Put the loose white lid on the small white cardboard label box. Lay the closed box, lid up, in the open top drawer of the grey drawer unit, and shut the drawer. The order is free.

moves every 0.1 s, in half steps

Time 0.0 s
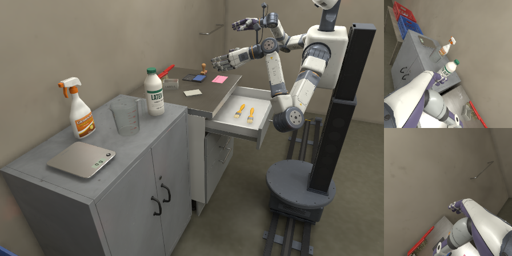C532 R567591699408534481478495598096t515488623i521606624m504606625r487607622l472604602e662628731 L533596560442525578575478563096t515512623i521394624m504394625r487393622l472396602e597644490

hold
B500502501
B500508505
B500517511
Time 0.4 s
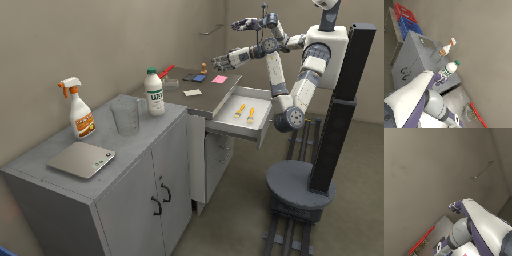C532 R566591697408534480477496597096t515488623i521606624m504606625r487607622l472604602e661628730 L533596557441525577574478564096t515512623i521394624m504394625r487393622l472396602e597644488

B500527517
B501536523
B502543527
B502549532
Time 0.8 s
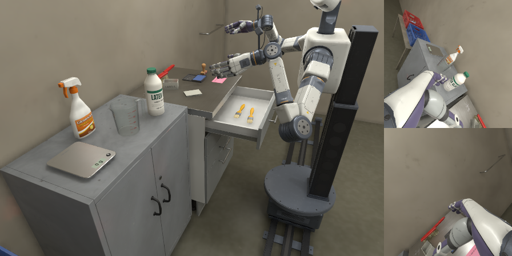C532 R552591674410534474471495595096t515488623i521606624m504606625r487607622l472604602e646628716 L529596532436525573569478569096t515512623i521394624m504394625r487393622l472396602e598644471

B503555535
B506561539
B508566542
B510569544
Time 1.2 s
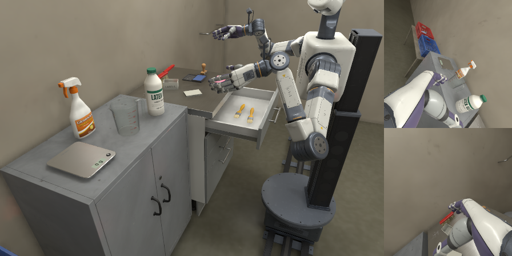C532 R532591636413534464460495591096t515488623i521606624m504606625r487607622l472604602e622628689 L525596492428525565561478576096t515512623i521394624m504394625r487393622l472396602e601644440

B513571545
B516572546
B518570545
B520567544
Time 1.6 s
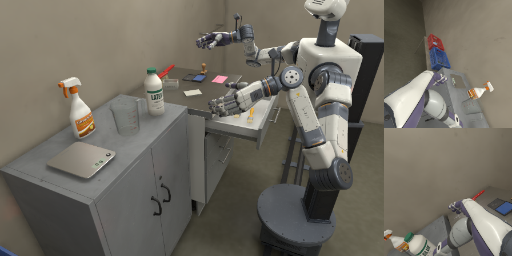C532 R509591590419534452448495585096t515488623i521606624m504606625r487607622l472604602e592628654 L522596446420525555550478584096t515512623i521394624m504394625r487393622l472396602e604644405

B521564542
B521560540
B521555538
B521548534
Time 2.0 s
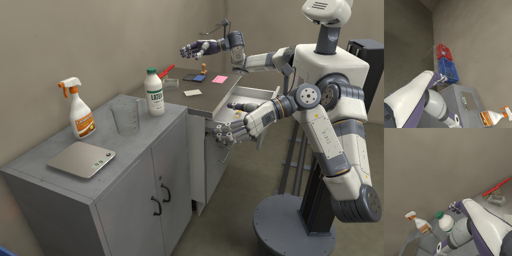C532 R492591549425534443439495579096t515488623i521606624m504606625r487607622l472604602e567628622 L521596408414525545540478589096t515512623i521394624m504394625r487393622l472396602e609644376

B520542530
B517535525
B514527520
B511519515
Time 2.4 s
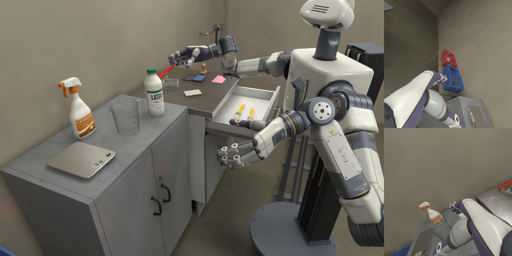C532 R483591525429534438433495574096t515488623i521606624m504606625r487607622l472604602e551628601 L522596386411525539534478591096t515512623i521394624m504394625r487393622l472396602e612644359

B507512509
hold
hold
hold
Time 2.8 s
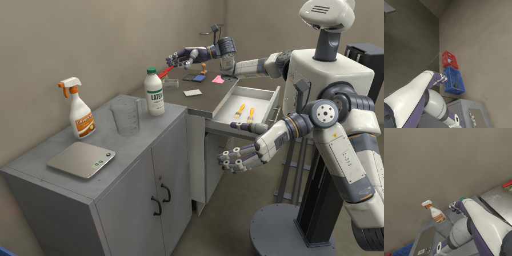C532 R482591522430534438432495574096t515488623i521606624m504606625r487607622l472604602e548628596 L522596384411525538533478592096t515512623i521394624m504394625r487393622l472396602e612644355

hold
hold
hold
Rm500498500
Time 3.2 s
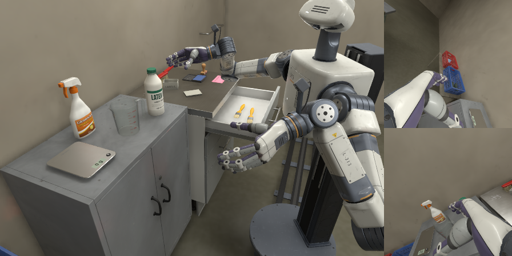C532 R482591522430534438432495574096t515488623i521606624m504606625r487607622l472604602e548628596 L522596383411525538533478592096t515512623i521394624m504394625r487393622l472396602e612644355

Ri498500500m500481499r500489501l500498501
Ri496500500m500456485r500458494l502476507
Ri495500500m502445462r502437467l506446496
Rm502459456r503449448l507439468
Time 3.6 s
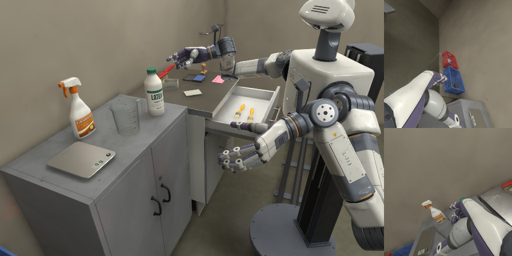C532 R482591522430534438432495574076t515488623i517605624m505552599r488550602l476562605e548628596 L522596384411525538533478592096t515512623i521394624m504394625r487393622l472396602e612644355

Ri498500500m502483469r502477457l505462455
Rl501490466
Rm500499494r500500495l500501484
Rt500501500i500499500m500500496r500501495
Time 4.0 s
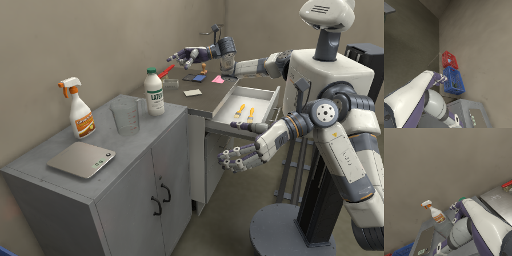C532 R482591522430534438432495574071t515488623i515605624m506544577r490539570l478539562e548628596 L522596384411525538533478592096t515512623i521394624m504394625r487393622l472396602e612644355

R502502505t500505501i500496501m500500497l501500496
R502508514502502496500t500506501i500495501
R506516531503504493500
R508522547504506491500
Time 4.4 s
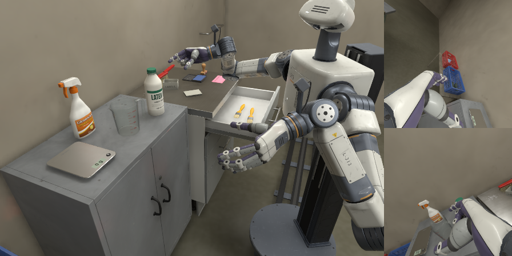C532 R483593526430537439434496575063t515494624i516600625m506544575r490540566l479539559e550628599 L522596383411525538533478592096t515512623i521394624m504394625r487393622l472396602e612644355

R511532564507506488500
R516538579509508484500e572478564
R518544589510510482500
R518546593508510482500
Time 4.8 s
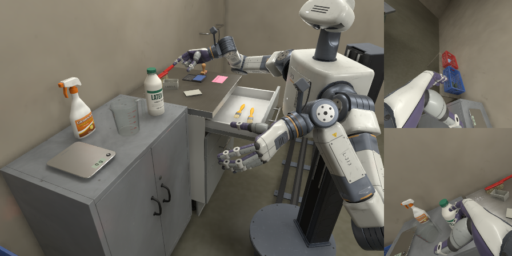C532 R486602543431548446438499579063t515494624i516600625m506544575r490540566l479539559e564624610 L522596384411525538533478592096t515512623i521394624m504394625r487393622l472396602e612644355

R518548593508510482500
R517548595511510481500
R517548595511510481500
R515546594511510481500e610338533
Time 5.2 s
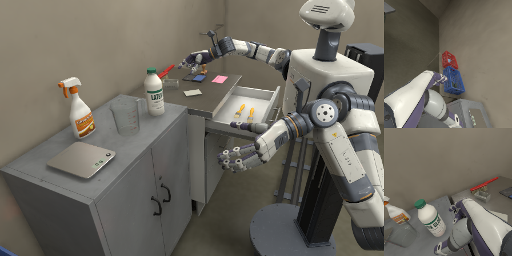C532 R489613562434560454444501583063t515494624i516600625m506544575r490540566l479539559e586609622 L522596384411525538533478592096t515512623i521394624m504394625r487393622l472396602e612644355

R517546591510510482500e596332510
R517546595509510480500
R517544595509510480500
R516546597511512481500
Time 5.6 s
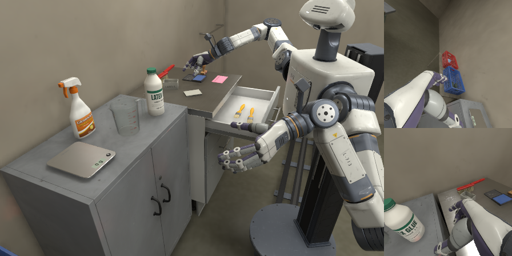C532 R493622581440571463450503586063t515494624i516600625m506544575r490540566l479539559e602580623 L522596383411525538533478592096t515512623i521394624m504394625r487393622l472396602e612644355

R517548595510512482500
R517550595510510482500
R515548594511510481500
R515548594511510481500
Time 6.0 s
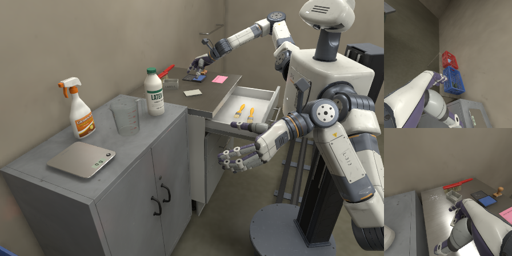C532 R496633601448580472457503590063t515494624i516600625m506544575r490540566l479539559e607572620 L522596384411525538533478592096t515512623i521394624m504394625r487393622l472396602e612644355

R514552592509510480500e496482494
R515556590510510482500e491490496
R512564582510512482500e479506502
R508574571511512481500
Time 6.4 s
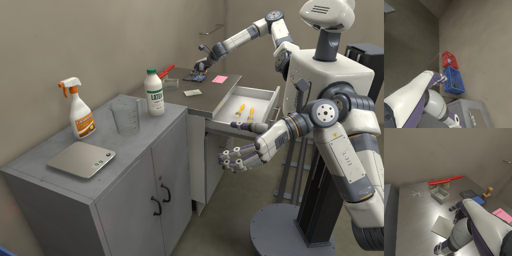C532 R499645619457588481464502593063t515494624i516600625m506544575r490540566l479539559e606571620 L522596384411525538533478592096t515512623i521394624m504394625r487393622l472396602e612644355

R502576551511510481500
R496572533510510482500
R494556515508508486500
R496538505505506489500
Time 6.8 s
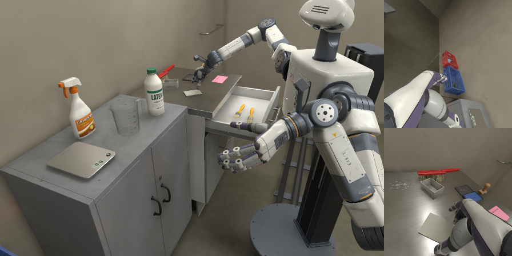C532 R499659626466593489469501595063t515494624i516600625m506544575r490540566l479539559e599580622 L522596384411525538533478592096t515512623i521394624m504394625r487393622l472396602e612644355

R497520501
hold
hold
hold
R496506498
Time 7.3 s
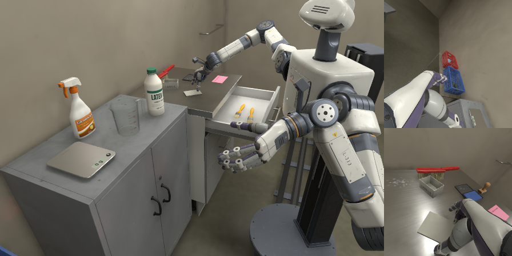C532 R499661626468594489470500595063t515494624i516600625m506544575r490540566l479539559e597583623 L522596384411525538533478592096t515512623i521394624m504394625r487393622l472396602e612644355

R495514498
R490528498500502500500
R486538496
R485538495
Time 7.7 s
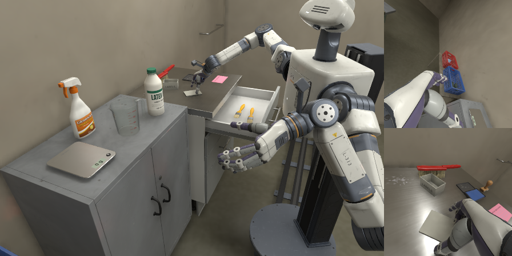C532 R497666625468594490471501596063t515494624i516600625m506544575r490540566l479539559e595589624 L522596384411525538533478592096t515512623i521394624m504394625r487393622l472396602e612644355

R486532496
R490524498
R496518498
R500510500
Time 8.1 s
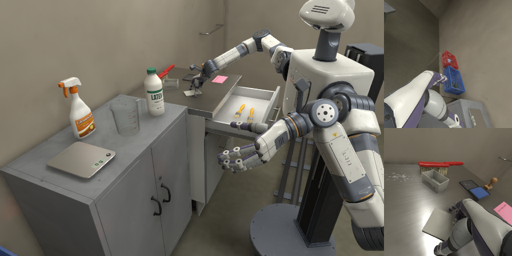C532 R495670625467594490471500596063t515493624i516600625m506544575r490540566l479539559e594595624 L522596384411525538533478592096t515512623i521394624m504394625r487393622l472396602e612644355

hold
Ri499499501
Rt499501501
hold
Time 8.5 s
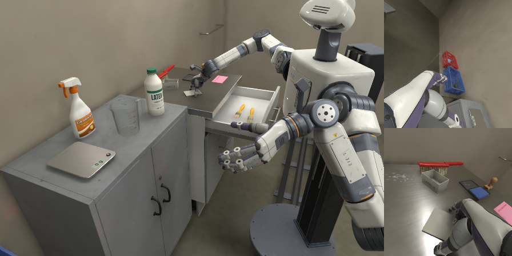C532 R495670625467594490471501596063t516494624i515600626m506544575r490540566l479539559e594595624 L522596383411525538533478592096t515512623i521394624m504394625r487393622l472396602e612644355

R498508499t499513500i499490500
R499504497t499510500i500491500
R500502500t499510500i500490500
Rt499510500i500490500
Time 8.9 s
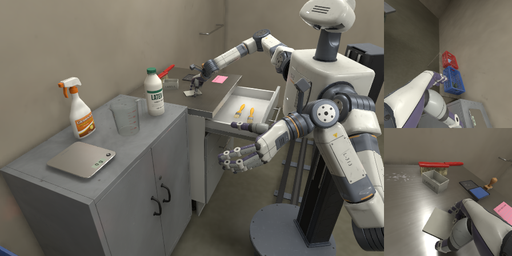C532 R495670625467594490471500596051t516501625i515592626m506544575r490540566l479539559e594595624 L522596383411525538533478592096t515512623i521394624m504394625r487393622l472396602e612644355

R500500500t499511500i500489500
R500492500t499511500i500490500
R497472503500502500500t499503500i500497500m500500499r500500499
R492448509500506500500t501508500i501492500m500500497r500500497l500500498
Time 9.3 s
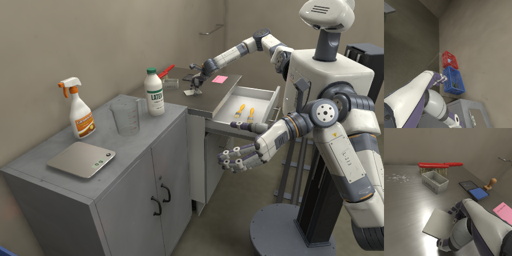C532 R495668625467594490472501596044t515506625i515587626m506544574r490540566l479539559e594594624 L522596384411525538533478592096t515512623i521394624m504394625r487393622l472396602e612644355

R480432520502514501500t502513500i501487500
R464424532502520501500m500500497r500500497l501500497
R448436549500522500500t501515499i501485499m500500497r500500497
R433460567500522500500m500500497l501501498
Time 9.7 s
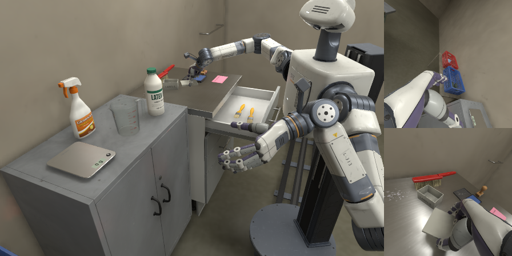C532 R488653632466594494483500599043t516506625i515586626m506544570r490540562l479539556e591602624 L522596383411525538533478592096t515512623i521394624m504394625r487393622l472396602e612644355

R425482576500520500500m500500497r500500497l500500498
R423492575500520500500m500500497l500500498
R426494568502518501500m500500497r500501497l500500498
R437496558503516499500
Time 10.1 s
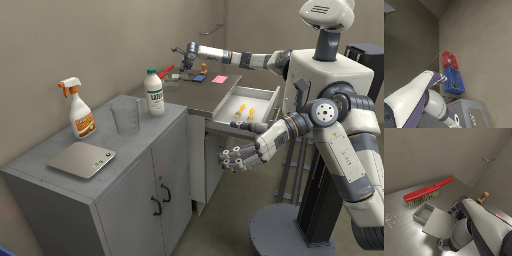C532 R473651647466594498497501600043t516506624i515586625m506544567r490540559l479540554e573622616 L522596384411525538533478592096t515512623i521394624m504394625r487393622l472396602e612644355

R451496546503512499500m500500497r500501498l500501498
R468498532504510502500
R483500519m500501498r500501498
hold
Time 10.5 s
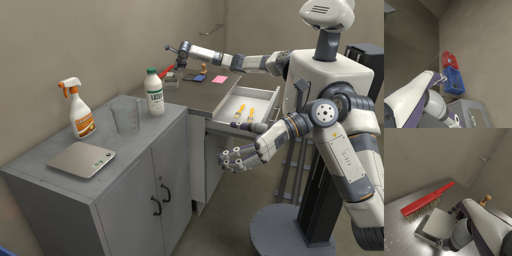C532 R466650654466594500503501600044t516506624i515586625m506544564r490541557l478541552e561623609 L522596384411525538533478592096t515512623i521394624m504394625r487393622l472396602e612644355

R499498502m500501499l500501499
Rr499501499
hold
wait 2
R499500502
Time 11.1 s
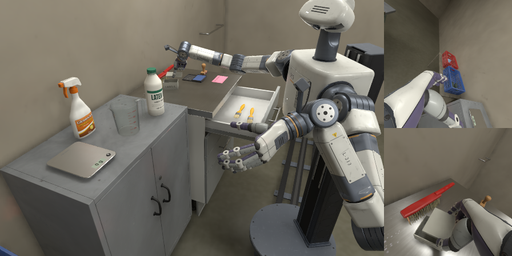C532 R466650654466594501504500600044t516506624i515586625m506545563r490542556l478542551e561623609 L522596384411525538533478592096t515512623i521394624m504394625r487393622l472396602e612644355

hold
hold
R500500500
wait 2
R492508499496500500500
R481516498493500501500
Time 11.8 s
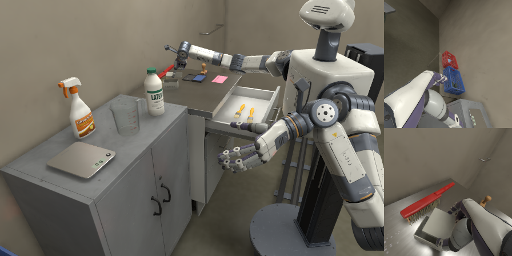C532 R465650654466594501504501600044t516506624i515586625m506545563r490542556l478542551e561623609 L522596384411525538533478592096t515512623i521394624m504394625r487393622l472396602e612644355

R476522496492500503500
R479524497491500505500
R486524496493500506500
R492520499493500506500
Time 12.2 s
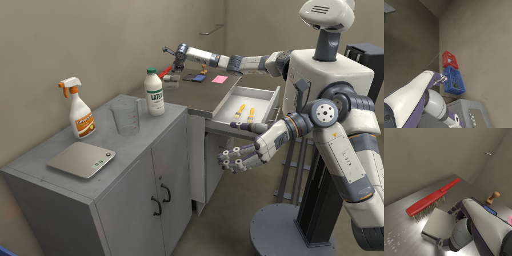C532 R461655653463593495503507600044t516506624i515586625m506545563r490542556l478542551e557624606 L522596384411525538533478592096t515512623i521394624m504394625r487393622l472396602e612644355

R496514498
R496510498
R495506496
R493504495
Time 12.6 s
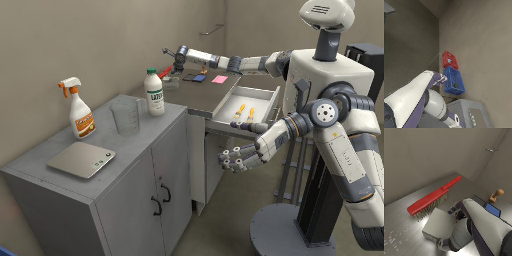C532 R460658653462592493503509600044t516506624i515586625m506545563r490542556l478542551e557625605 L522596384411525538533478592096t515512623i521394624m504394625r487393622l472396602e612644355

R493502495
R495502496
R497504497505500498500
R499506497509500495500
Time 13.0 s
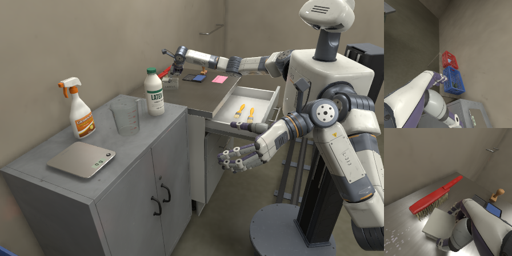C532 R459658652462592494503507600044t516506624i515586625m506545563r490542556l478542551e556625605 L522596384411525538533478592096t515512623i521394624m504394625r487393622l472396602e612644355

R499508497510500493500
R498508499508500492500
R499512497507500494500
R501512498506500496500
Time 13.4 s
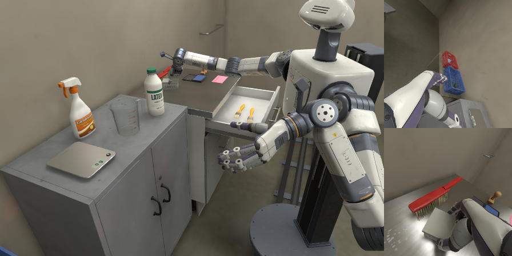C532 R459660652467594500503501600044t516506624i515586625m506545563r490542556l478542551e554626603 L522596384411525538533478592096t515512623i521394624m504394625r487393622l472396602e612644355

R500510500503500497500
hold
hold
hold
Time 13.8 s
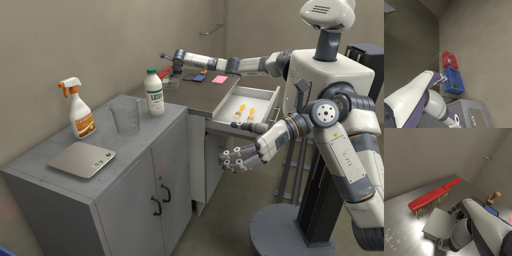C532 R459661652468595501503500600044t516506624i515586625m506545563r490542556l478542551e554626603 L522596383411525538533478592096t515512623i521394624m504394625r487393622l472396602e612644355

Rt499508500i500493500
Rt500501500i500500501
Rt500498500i500502500
Rt500496500i500504500
Rt500490500i500510499m500499503r500499502l500499501
Rt499491500i500509500m500499506r501497503l500500503
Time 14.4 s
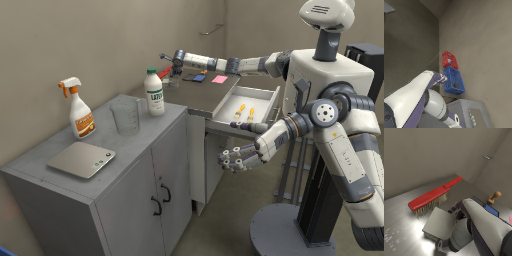C532 R459661652468595501503500600052t516501624i515592625m506545563r490542556l478541551e554626603 L522596384411525538533478592096t515512623i521394624m504394625r487393622l472396602e612644355

Rt499495500i500505500r500499506l500499503
Rt499500500m500500506r500499504l501498506
R500500500m500500505r500500503
R500504500501500498500m500499505r500500502
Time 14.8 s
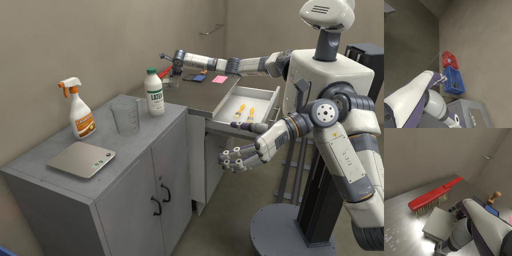C532 R459661652468595501503500600059t515497624i515597625m506544571r490540562l478539557e554626603 L522596384411525538533478592096t515512623i521394624m504394625r487393622l472396602e612644355

R500508500502500495500r500500502l500500502
R501514498504500491500r500500502
R501516498502500490500r500500502
R499512497501500494500r500500502
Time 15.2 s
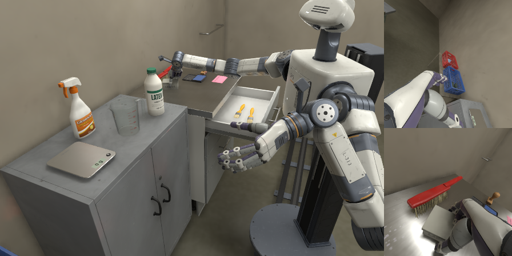C532 R459664651473596503503498600058t515497624i515597625m506543574r490540564l478539559e552626601 L522596384411525538533478592096t515512623i521394624m504394625r487393622l472396602e612644355

R500506500502500496500
hold
hold
hold
Rt500512500i500488500
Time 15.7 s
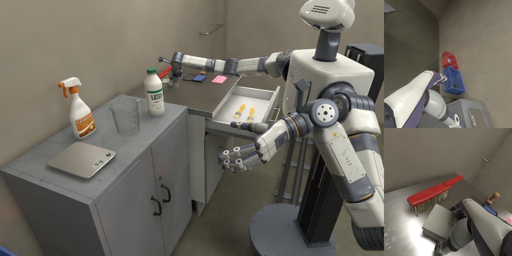C532 R460665652474597504503497600058t515497624i515597625m506543574r490540566l478539559e551626601 L522596384411525538533478592096t515512623i521394624m504394625r487393622l472396602e612644355

hold
Rt500511500i500489500
Rt500510500i500490500
Rt500502500i500496500
Rt500508500i500492500m500500497r500501498l501500498
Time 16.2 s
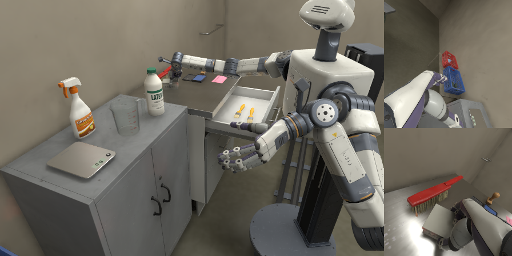C532 R460665652474597504503497600040t515508625i515585626m506543574r490540566l478539559e551626601 L522596384411525538533478592096t515512623i521394624m504394625r487393622l472396602e612644355

Rt501513499i501486499r500500497
Rt501514499i501487499m500500497r500500497l501501497
R500496500t501515499i501485499m500500497r500500497
R500490500m500500497r500500497l501500498
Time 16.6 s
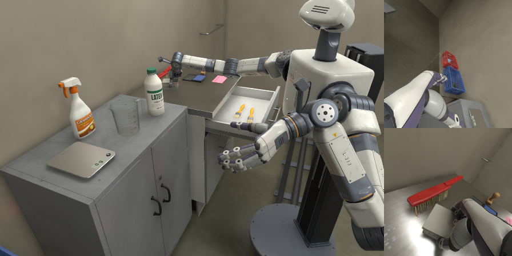C532 R460665652474597504503497600039t515509624i515583625m506543570r490540562l479540556e551626601 L522596384411525538533478592096t515512623i521394624m504394625r487393622l472396602e612644355

R500476500m500500497r500500497l500500498
R500462500m500500497r500500497l500500498
R500458500
R500468500m500500497r500501497l500501498
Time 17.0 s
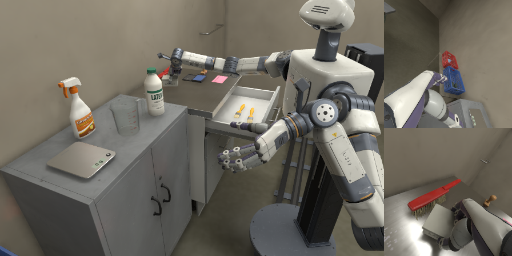C532 R459658652474597504503497600039t515509624i515583625m506543567r490540559l479540554e551624601 L522596384411525538533478592096t515512623i521394624m504394625r487393622l472396602e612644355

R500482500
hold
Rm500501498r500501499l500501498
hold
hold
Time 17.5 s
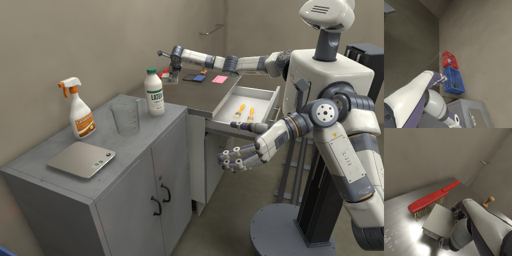C532 R460656652474597504503497600039t515509624i515583625m506544563r490542557l478542551e551623601 L522596384411525538533478592096t515512623i521394624m504394625r487393622l472396602e612644355

R511500500t500515499m500501499r499501499e514498513
R526500501500502500500
R549498502
R567498501
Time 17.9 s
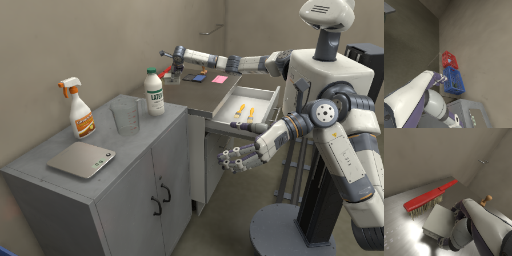C532 R464656652474597504504497600040t515509624i515583625m506545562r490542556l478542551e556624606 L522596384411525538533478592096t515512623i521394624m504394625r487393622l472396602e612644355

R588498504498502499500
R603498504
R614498504500502500500e627440569
R617496503500502500500
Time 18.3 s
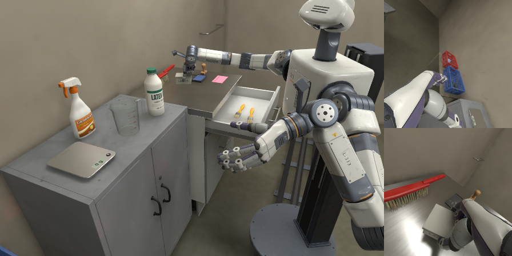C532 R484656652474596505505497600040t514509624i515583625m506545562r490542556l478542551e578620618 L522596384411525538533478592096t515512623i521394624m504394625r487393622l472396602e612644355

R612494499
R602494497e580318518
R606496498e564324493
R615498502496504498500
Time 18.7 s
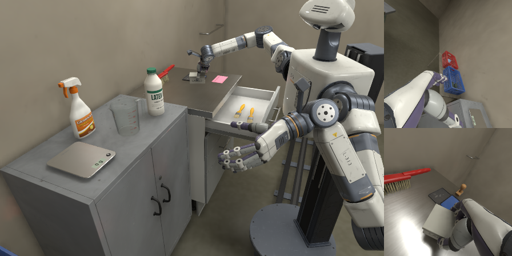C532 R506655652474596505506496600040t514509624i515583625m506545562r490542556l478542551e597586623 L522596384411525538533478592096t515512623i521394624m504394625r487393622l472396602e612644355

R620498505
R620498505498504499500
R617498503
R613498502498502499500
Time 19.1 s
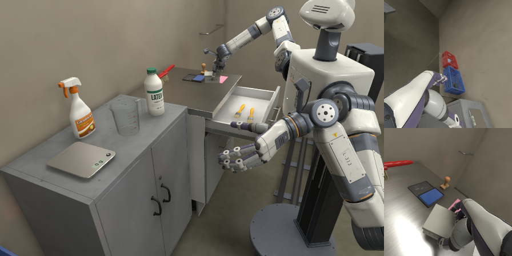C532 R530655653474596505508497600040t514509624i515583625m506545562r490542556l478542551e610565617 L522596384411525538533478592096t515512623i521394624m504394625r487393622l472396602e612644355

R612498503498502499500
R615498502
R615498502500502500500
R615498502
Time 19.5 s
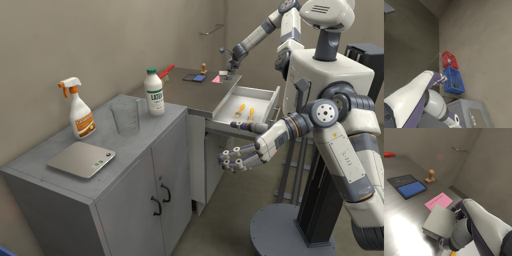C532 R553655653474596505510497599040t514509624i515583625m506545562r490542556l478542551e623554609 L522596384411525538533478592096t515512623i521394624m504394625r487393622l472396602e612644355

R613500502501502498500
R613500502499504497500e559472456
R613502502e560478454
R613506502e565488456
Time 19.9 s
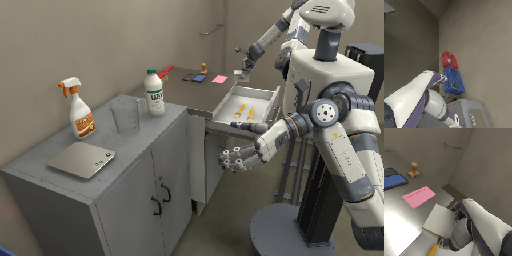C532 R576655654475597505512497599040t514509624i515583625m506545562r490542556l478542551e636549600 L522596384411525538533478592096t515512623i521394624m504394625r487393622l472396602e612644355

R610520503500502500500e570508465
R606538503t502515499r500501500e546512479
R586564503500504500500e536534503
R563584501e541562520
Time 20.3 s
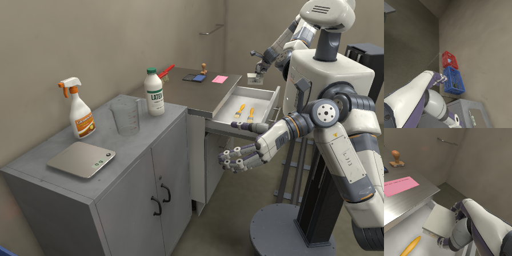C532 R598662654474597506513497599040t515509624i515583625m506545562r490543556l478542551e647552596 L522596383411525538533478592096t515512623i521394624m504394625r487393622l472396602e612644355

R539602500e544590535
R524606500501502498500
R513592501501504498500
R506574501
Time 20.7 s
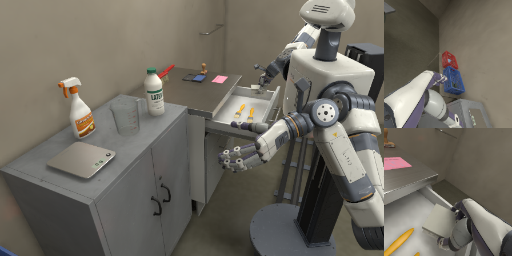C532 R604683654475597506515497599040t515509624i515583625m506545562r490543556l478542551e655571603 L522596384411525538533478592096t515512623i521394624m504394625r487393622l472396602e612644355

R504556500
R504542500
R503534499
R501532498
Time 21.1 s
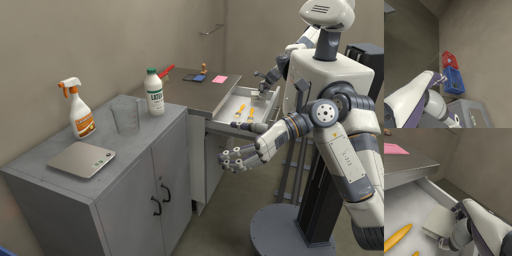C532 R604693654475597507515497599040t515509624i515583625m506545562r490543556l478542551e656580606 L522596384411525538533478592096t515512623i521394624m504394625r487393622l472396602e612644355

R500532500
R501532503
R500530500
R500526500
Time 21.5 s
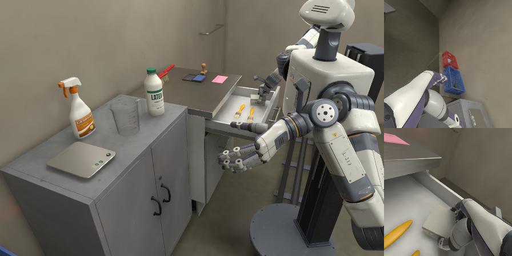C532 R604699654475597507515497599040t515509624i515583625m506545562r490543556l478542551e656586607 L522596384411525538533478592096t515512623i521394624m504394625r487393622l472396602e612644355

R498516499
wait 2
R500506500t500514499
hold
Rt500508500i501491500
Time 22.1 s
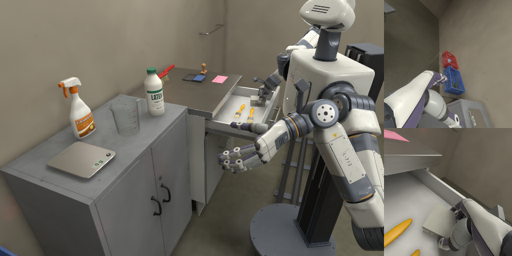C532 R604701654475597507515497599039t515510624i515584625m506545562r490543556l478542551e656588608 L522596383411525538533478592096t515512623i521394624m504394625r487393622l472396602e612644355

Rt500501500i500498500
Rt500498500i500502500
Rt500496500i500504500
Rt500493500i500508500m500500502r500499501l500499501
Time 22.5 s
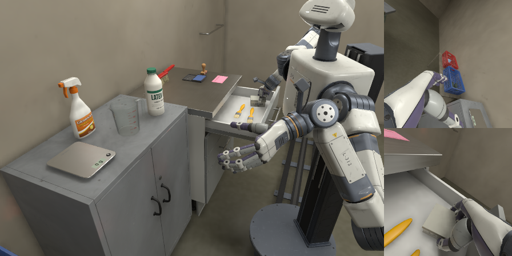C532 R604701654475597507515497599044t515506624i515587625m506545562r490543556l478542551e656588608 L522596383411525538533478592096t515512623i521394624m504394625r487393622l472396602e612644355

Rt500488500i500512500m500497505r500499502l501497503
Rt500491500i500509500m500500507r500498508l500499504
Ri500504500m500498509r500498506l500499503
Rm500501511r500499510l501500505
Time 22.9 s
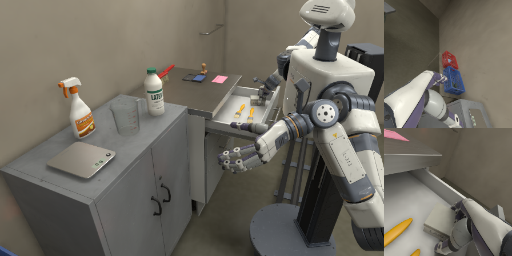C532 R604701654476597507515496599058t515496624i515597625m506543571r490540562l478540555e656588608 L522596383411525538533478592096t515512623i521394624m504394625r487393622l472396602e612644355

Rm500501510r500499508l501499504
R499502502m500502507r500500507l501500504
R499494502m500502505r500501504l500500502
R502486501r500501501
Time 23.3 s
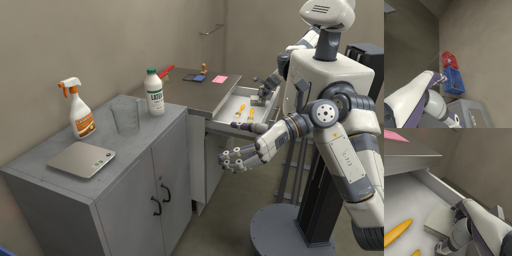C532 R604700654475597507515497599059t515496624i515597626m506544579r490540571l479539559e656588608 L522596384411525538533478592096t515512623i521394624m504394625r487393622l472396602e612644355

R502470501m500501503r500501497e495468496
R502456501m500500496
R503452499m500499495r500500498
R503456499m500499495r500500498
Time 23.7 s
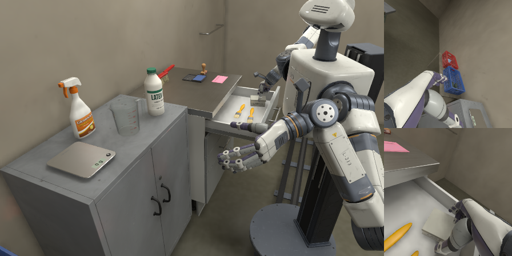C532 R605692654475597507515497599059t515496624i515597626m506544576r490541568l479539559e656580606 L522596384411525538533478592096t515512623i521394624m504394625r487393622l472396602e612644355

R503470499
R500482500
hold
hold
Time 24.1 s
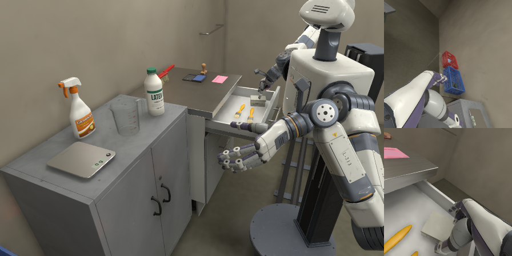C532 R605688654475597507515497599059t515496624i515597626m506544574r490541566l479539559e656576604 L522596384411525538533478592096t515512623i521394624m504394625r487393622l472396602e612644355

hold
R500498500 L500498500
R500488500e500486500 L500486500e500486500
R500470500e500470500 L500470500e500470500
R500454500e498454499 L500456500e499454497
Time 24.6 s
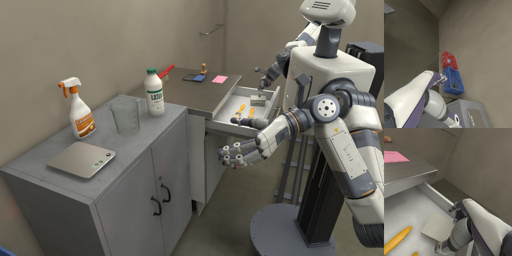C532 R605684654475597507515497599059t515496624i515597626m506544574r490541566l479539559e656573604 L522592384411525538533478592096t515512623i521394624m504394625r487393622l472396602e612641355

R500446500e500446496 L500446500e496446494
R500448500e499448497 L500448500e495446496
R500452500e501452498 L500452500e499452497
R500458500e500456500 L500458500e500458500
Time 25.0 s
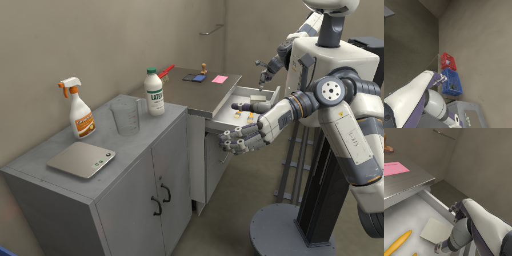C532 R605673654475597507515497599059t515496624i515597626m506544574r490541566l479539559e656562604 L522581384411525538533478592096t515512623i521394624m504394625r487393622l472396602e611630354

R500460500e500458500 L500458500e502460501
R500468500e500466504 L500468500e506468507
Re500482504 L500484500e507484510
R500496500
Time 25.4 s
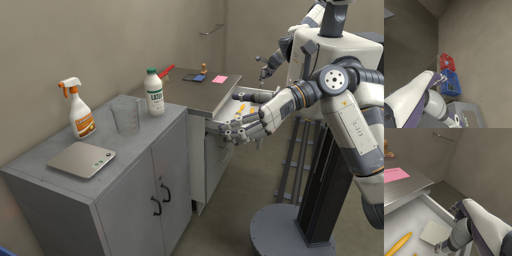C532 R605668654475597507515497599059t515496624i515597626m506544574r490541566l479539559e656556604 L522576384411525538533478592096t515512623i521394624m504394625r487393622l472396602e612624355

hold
L500498500
hold
hold
R498500499
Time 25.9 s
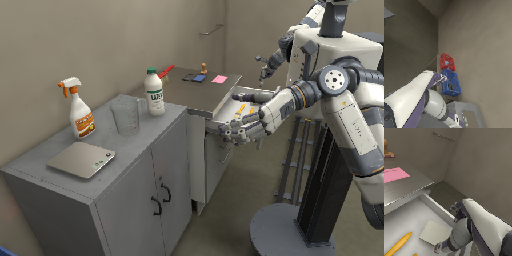C532 R605668654475597507515497599059t515496624i515597626m506544574r490541566l479539559e656556604 L522576384411525538533478592096t515512623i521394624m504394625r487393622l472396602e612624355

R496500500 B499499499
R490500498500498500500 B499499497
R489500495 B499498495
R484500493500498500500 B499498494
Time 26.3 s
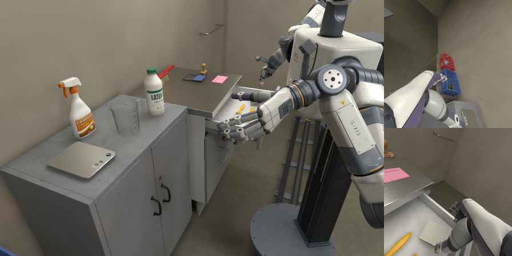C532 R605668654475597507516497599059t515496624i515597626m506544574r490541566l479539559e656556605 L521576385411525539534478591096t515512623i521394624m504394625r487393622l472396602e611624356

R479500493500496500500 B499498493
R475500491 B499497491
R472500490500496500500 B498497489
R468500488500494500500 B497496488
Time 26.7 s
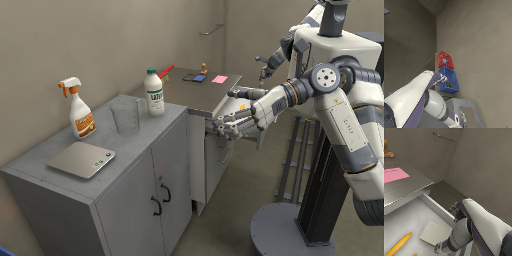C532 R605668654475597507516497599059t515496624i515597626m506544574r490541566l479539559e658557607 L519576389412525541537478590096t515512623i521394624m504394625r487393622l472396602e609624358

R464500487500494500500 B498496487
R461500485500494500500 B498495486
R457502483499494502500 B497495484
R453500482500492500500 B497494483
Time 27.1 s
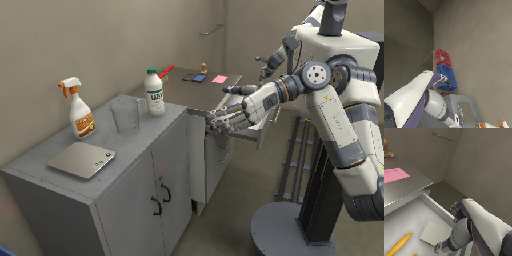C532 R605668654475597507515497599059t515496624i515597626m506544574r490541566l479539559e661558611 L515576397414525545540478589096t515512623i521394624m504394625r487393622l472396602e604624361

R452500479500492500500 B497494482
R451500478500492500500 B497494481
R447500477499492502500 B497493480
R445500476500492500500 B497492479
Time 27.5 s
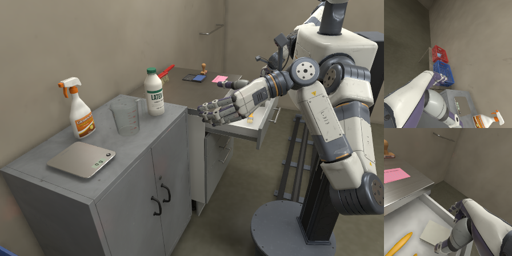C532 R605668654475597507515497599059t515496624i515597626m506544574r490541566l479539559e665560615 L512576406417525550545478586096t515512623i521394624m504394625r487393622l472396602e598624365

R442500477500490500500 B497492478
R439500475500490500500 B496492477
R440500473500490500500 B496492477
R439500471500490500500 B497491476
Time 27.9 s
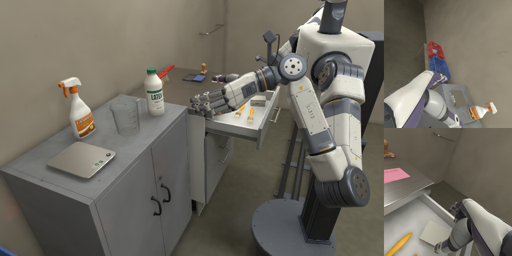C532 R605668654475597507515497599059t515496624i515597626m506544574r490541566l479539559e669563621 L508576418421525555551478583096t515512623i521394624m504394625r487393622l472396602e592624371

R439500471500490500500 B498491475
R436502472498490499500 B497491475
R436502472498490499500 B497491475
R438500468500490500500 B497491475
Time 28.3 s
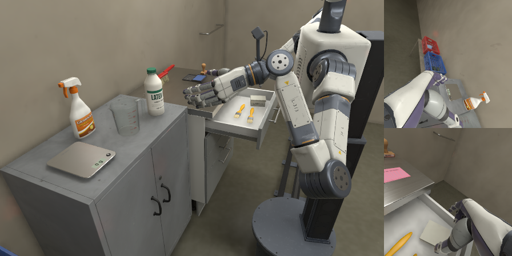C532 R605668655475597506515497599059t515496624i515597626m506544574r490541566l479539559e673567628 L504576431425525561557478579096t515512623i521394624m504394625r487393622l472396602e584624378

R437500470500490500500 B497491475
R435500469500488500500 B498490474
R437500470500488500500 B499490474
R437500470500490500500 B498491474
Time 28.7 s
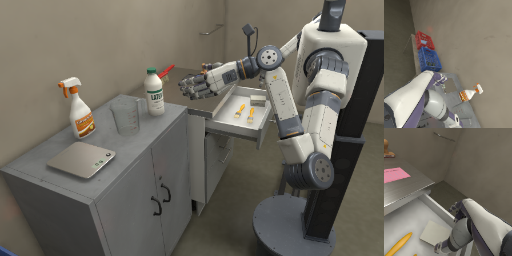C532 R604668655475597506515497599059t515496624i515597626m506544574r490541566l479539559e677571635 L500576445430525567563478575096t515512623i521394624m504394625r487393622l472396602e576624386

R439500469499490502500 B498491475
R442498468499490502500 B498491476
R441500470500490500500 B498491476
R442502472500490500500 B499491477
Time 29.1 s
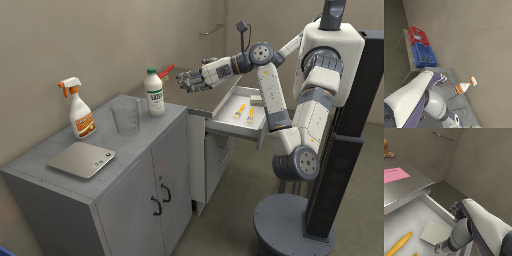C532 R605668654475597506515498599059t515496624i515597626m506544574r490541566l479539559e679576640 L499576458435525571568478570096t515512623i521394624m504394625r487393622l472396602e570624394

R444502473500490500500 B500491477
R446500474500490500500 B499491478
R450498474500490500500 B499492478
R455498474500492500500 B500492479
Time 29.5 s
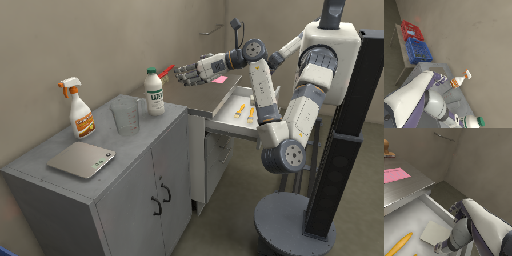C532 R605668655475597506515497599059t515496624i515597626m506544574r490541566l479539559e681580646 L497576471439525575572478565096t515512623i521394624m504394625r487393622l472396602e564624402

R456500476500492500500 B500493480
R455502478500492500500 B499493482
R459500480500492500500 B500494483
R463498479500494500500 B501494484
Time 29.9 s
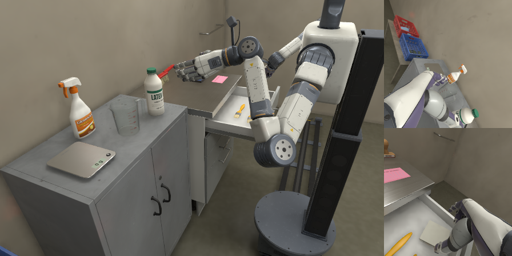C532 R605668655475597506515497599059t515496624i515597626m506544574r490541566l479539559e682583650 L496576481443525579576478562096t515512623i521394624m504394625r487393622l472396602e559624409

R465500480500494500500 B500494485
R468502484500496500500 B499495487
R473500486500496500500 B500496488
R477498488500496500500 B501496489
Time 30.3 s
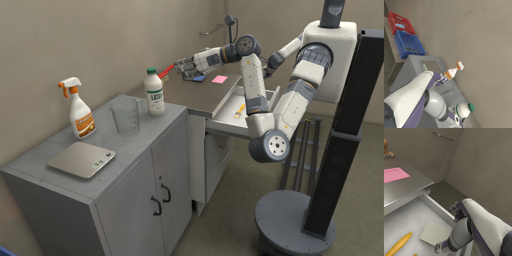C532 R605668655475597506515497599059t515496624i515597626m506544574r490541566l479539559e682586652 L496576488446525581578478559096t515512623i521394624m504394625r487393622l472396602e556624414

R479500489500496500500 B500496490
R481502489500496500500 B500497492
R488500493 B500498494
R490498493500498500500 B500498496
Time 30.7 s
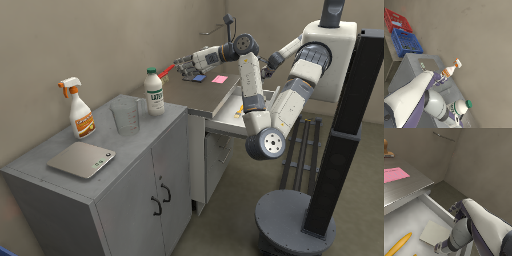C532 R605668655475597506515497599059t515496624i515597626m506544574r490541566l479539559e682587654 L496576493448525582579478557096t515512623i521394624m504394625r487393622l472396602e554624418

R493498497 B500499497
R496500498
hold
hold
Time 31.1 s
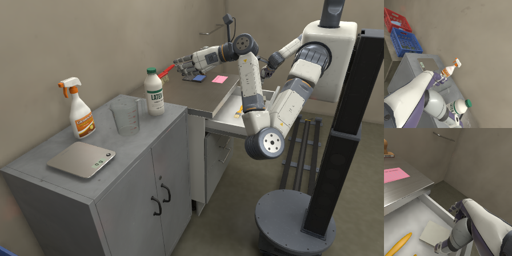C532 R605668655475597506515497599059t515496624i515597626m506544574r490541566l479539559e682587654 L496576493449525582580478556096t515512623i521394624m504394625r487393622l472396602e554624418

R508500497502496501500t500509500i500492500
R516502494504492500500t500512500i500489500
R531504490507486499500t500512500i500489500
R544504484509478500500t500511500i500489500
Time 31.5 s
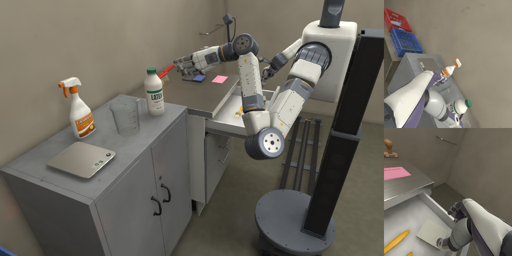C532 R609669653475596508508494599041t515508624i515585626m506544574r490541566l479539559e685587653 L496576493449525582580478556096t515512623i521394624m504394625r487393622l472396602e554624418

R558504477512472499500t500511500i500489500
R569506471516466498500t500510500i500489500
R572506470515464500500t500509500i500488500
R574508471515464500500t500509500i500487500
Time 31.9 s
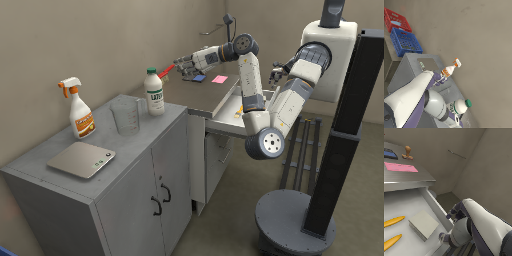C532 R623670648473596512484483597021t515520625i515571626m506543574r490541566l479539559e698580647 L496576493449525582580478556096t515512623i521394624m504394625r487393622l472396602e554624418

R571508472516464498500t500509500i501487500
R569512473518464499500t500510500i500493500
R561518476518464499500t500511500i501493500
R553528479515464500500t500502499i500494499e511488490
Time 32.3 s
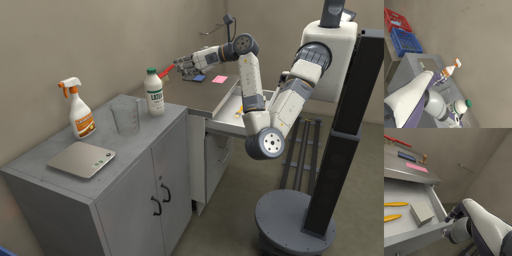C532 R636673643471594517460472587004t515532625i516560626m506543574r490541566l479539559e705573641 L496576493449525582580478556096t515512623i521394624m504394625r487393622l472396602e554624418

R544538484516462498500t500506498i501488497m500500498r500500498l500500498e495506502
R533546490516462498500t500502499i500497499m500500499r500499500l501500500e477518518
R521556492516464498500t500507498i501495498m500500499r500500499l500500499e457536533
R511564494515464500500t500510497i501493497m500500497r500500497l500500498e454552535
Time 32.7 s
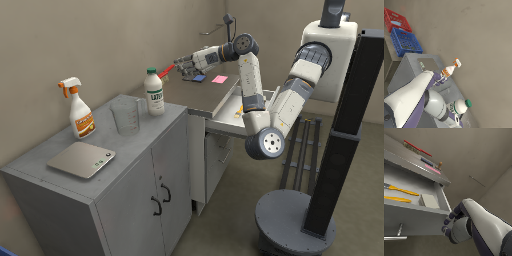C532 R642683641467592519439464570000t515537623i517552624m506544573r490540565l479539558e702576644 L496576493449525582580478556096t515512623i521394624m504394625r487393622l472396602e554624418

R503572497515464500500t499500501i499505501m500500501r500500501l500500501
R500576500516464498500t500498501i500502501r500500501
R497580501516466498500m500500499r500500499l501500500
R497582501514470498500i500501500m500500501r500500501l500500501e464576508
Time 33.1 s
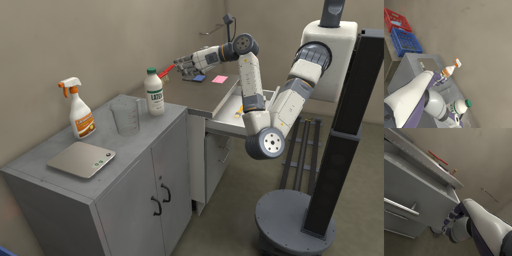C532 R642699641462590521424457548000t515537623i517553624m506544572r490540565l479539558e692590650 L496576493449525582580478556096t515512623i521394624m504394625r487393622l472396602e554624418

R495582502509480500500t500505499i500497499m500500499r500500499l500500499e471574501
R494576504t500500501i499502501m500500502r500500501l500500501e473568497
R478552510t500503499i500497499m500500499r500500499l500500499e474546499
R466528513t500497501i499504501m500500501r500500501l500500501e479524502
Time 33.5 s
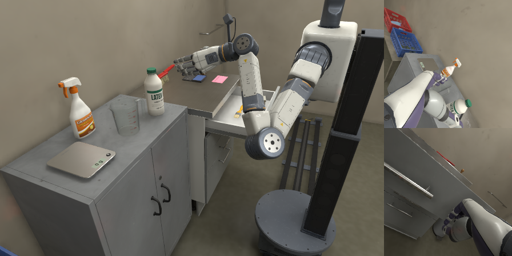C532 R639712642461590521421456543000t515539623i517553624m506543573r490540565l478539559e686604650 L496576493449525582580478556096t515512623i521394624m504394625r487393622l472396602e554624418

R457508518t500498501m500500501
R454502521
R435498528
R419500534
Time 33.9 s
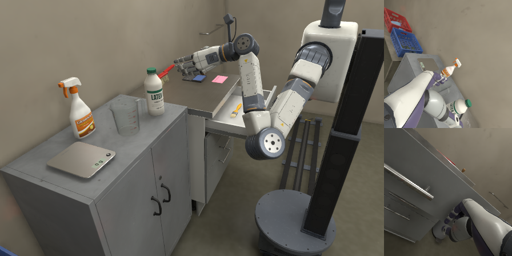C532 R629713646461590521421456543000t515536624i516557625m507542573r490540566l478539559e683605650 L496576493449525582580478556096t515512623i521394624m504394625r487393622l472396602e554624418

R408500540
R403498542
R402498544m499502502
R403498542m499502503e461510509
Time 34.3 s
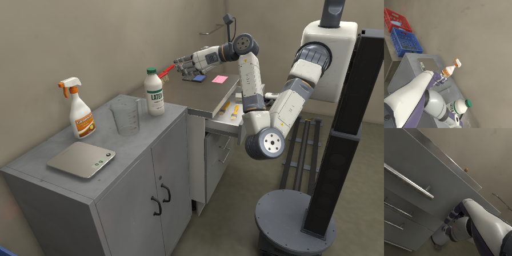C532 R611713655461590521421456543000t515536624i516557625m506543573r490540566l478539560e679606651 L496576493449525582580478556096t515512623i521394624m504394625r487393622l472396602e554624418

R403498542
R401498542m500502503
R401498542501500498500
R406496540m500502502
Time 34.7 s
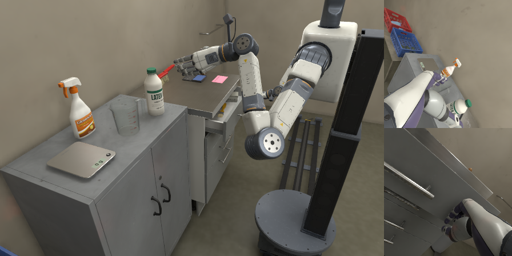C532 R592713663461590521421456543000t515536624i516557625m506544575r490540566l478539560e670609653 L496576493449525582580478557096t515512623i521394624m504394625r487393622l472396602e554624418

R417496534m500502501
R428496530e455510502
R438498527
R441498524
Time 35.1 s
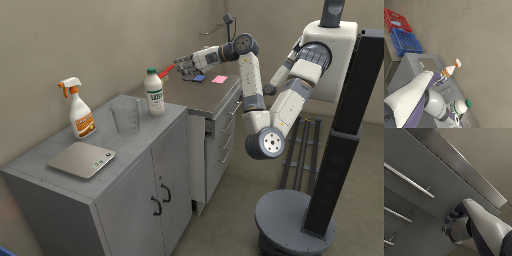C532 R578713669461590521421456543000t515536624i516557625m506544575r490540566l478539560e662612653 L496576493449525582580478557096t515512623i521394624m504394625r487393622l472396602e554624418

R451498522m500501501
R460498517
R469500515
R473500512
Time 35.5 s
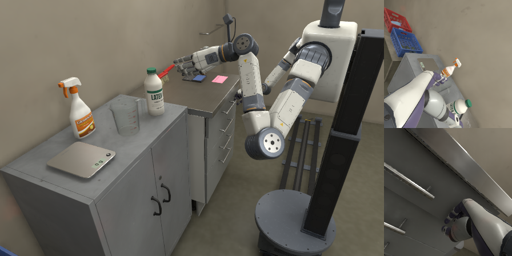C532 R570713672461590521421456543000t515536624i516557625m506545575r490540566l478539560e657614652 L496576493449525582580478557096t515512623i521394624m504394625r487393622l472396602e554624418

R478500510
R483500508m500499500
R487500505m500499500
hold
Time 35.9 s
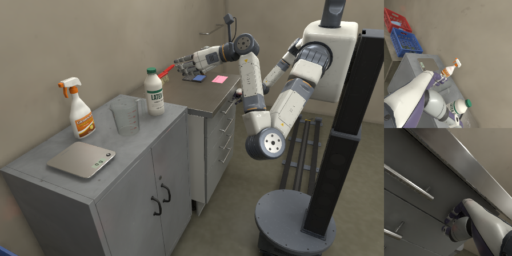C532 R568712673461590522421455543000t515536624i516557625m507542573r490540566l478539560e655615652 L496576493449525582580478556096t515512623i521394624m504394625r487393622l472396602e554624418

R492502503m499502501
hold
hold
R501502498t500488500i499513500
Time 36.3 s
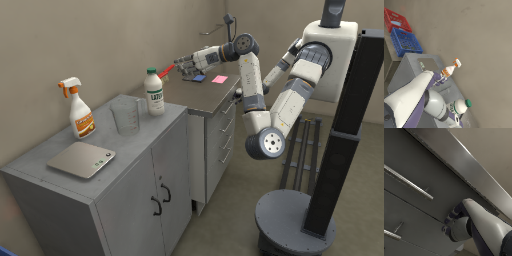C532 R568712673461589522422455543000t515536624i516557625m506542572r490540566l478539560e655615652 L496576493449525582580478556096t515512623i521394624m504394625r487393622l472396602e554624419

R512502492t500477500i499523500m500502503
R532500486i499521500m500502503e519486506
R553494479i499521500m500500501e532480507
R573484478i500513500m500499499e551468507
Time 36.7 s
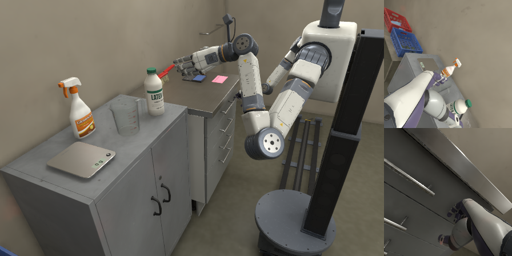C532 R575712670461590521421456543034t515514624i515582625m506544576r490540566l478539560e659613653 L496576493449525582580478557096t515512623i521394624m504394625r487393622l472396602e554624418

R588474480i500502500e565460507
R582466488i500497500
R567468492
R544474495
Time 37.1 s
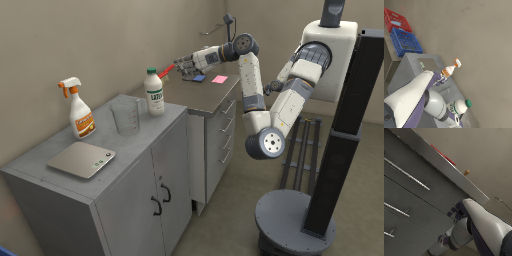C532 R591705668462590521421456543034t515513624i515581625m506543574r490540566l478539560e671605654 L496576493449525582580478556096t515512623i521394624m504394625r487393622l472396602e554624419

R525484498
R511494500
hold
R502500501
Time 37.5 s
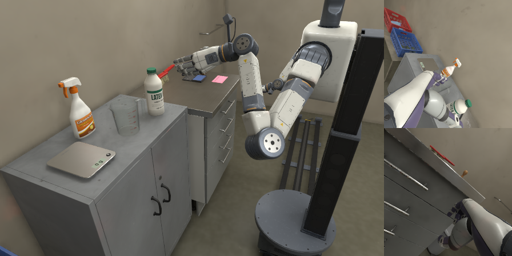C532 R593704668462590521421456543034t515513624i515581625m506543574r490540566l478539560e674602654 L496576493449525582580478556096t515512623i521394624m504394625r487393622l472396602e554624419

hold
hold
hold
hold
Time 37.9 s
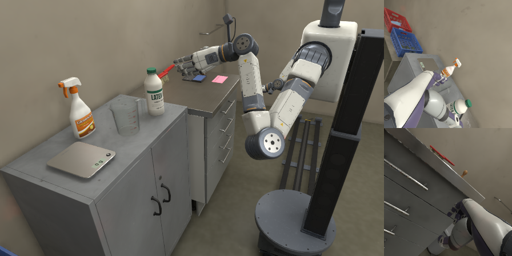C532 R593704668462590521421456543034t515513624i515581625m506543574r490540566l478539560e674602654 L496576493449525582580478556096t515512623i521394624m504394625r487393622l472396602e554624419

R498500499
hold
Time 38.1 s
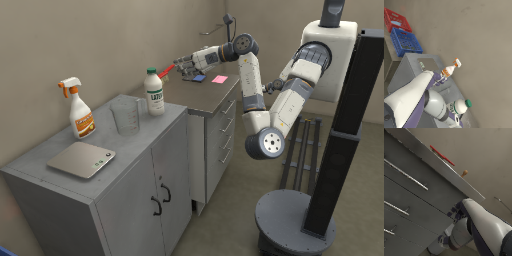C532 R593704667462590521421456543034t515513624i515581625m506543574r490540566l478539560e674602654 L496576493449525582580478556096t515512623i521394624m504394625r487393622l472396602e554624419

R498500499
hold
hold
hold
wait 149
done
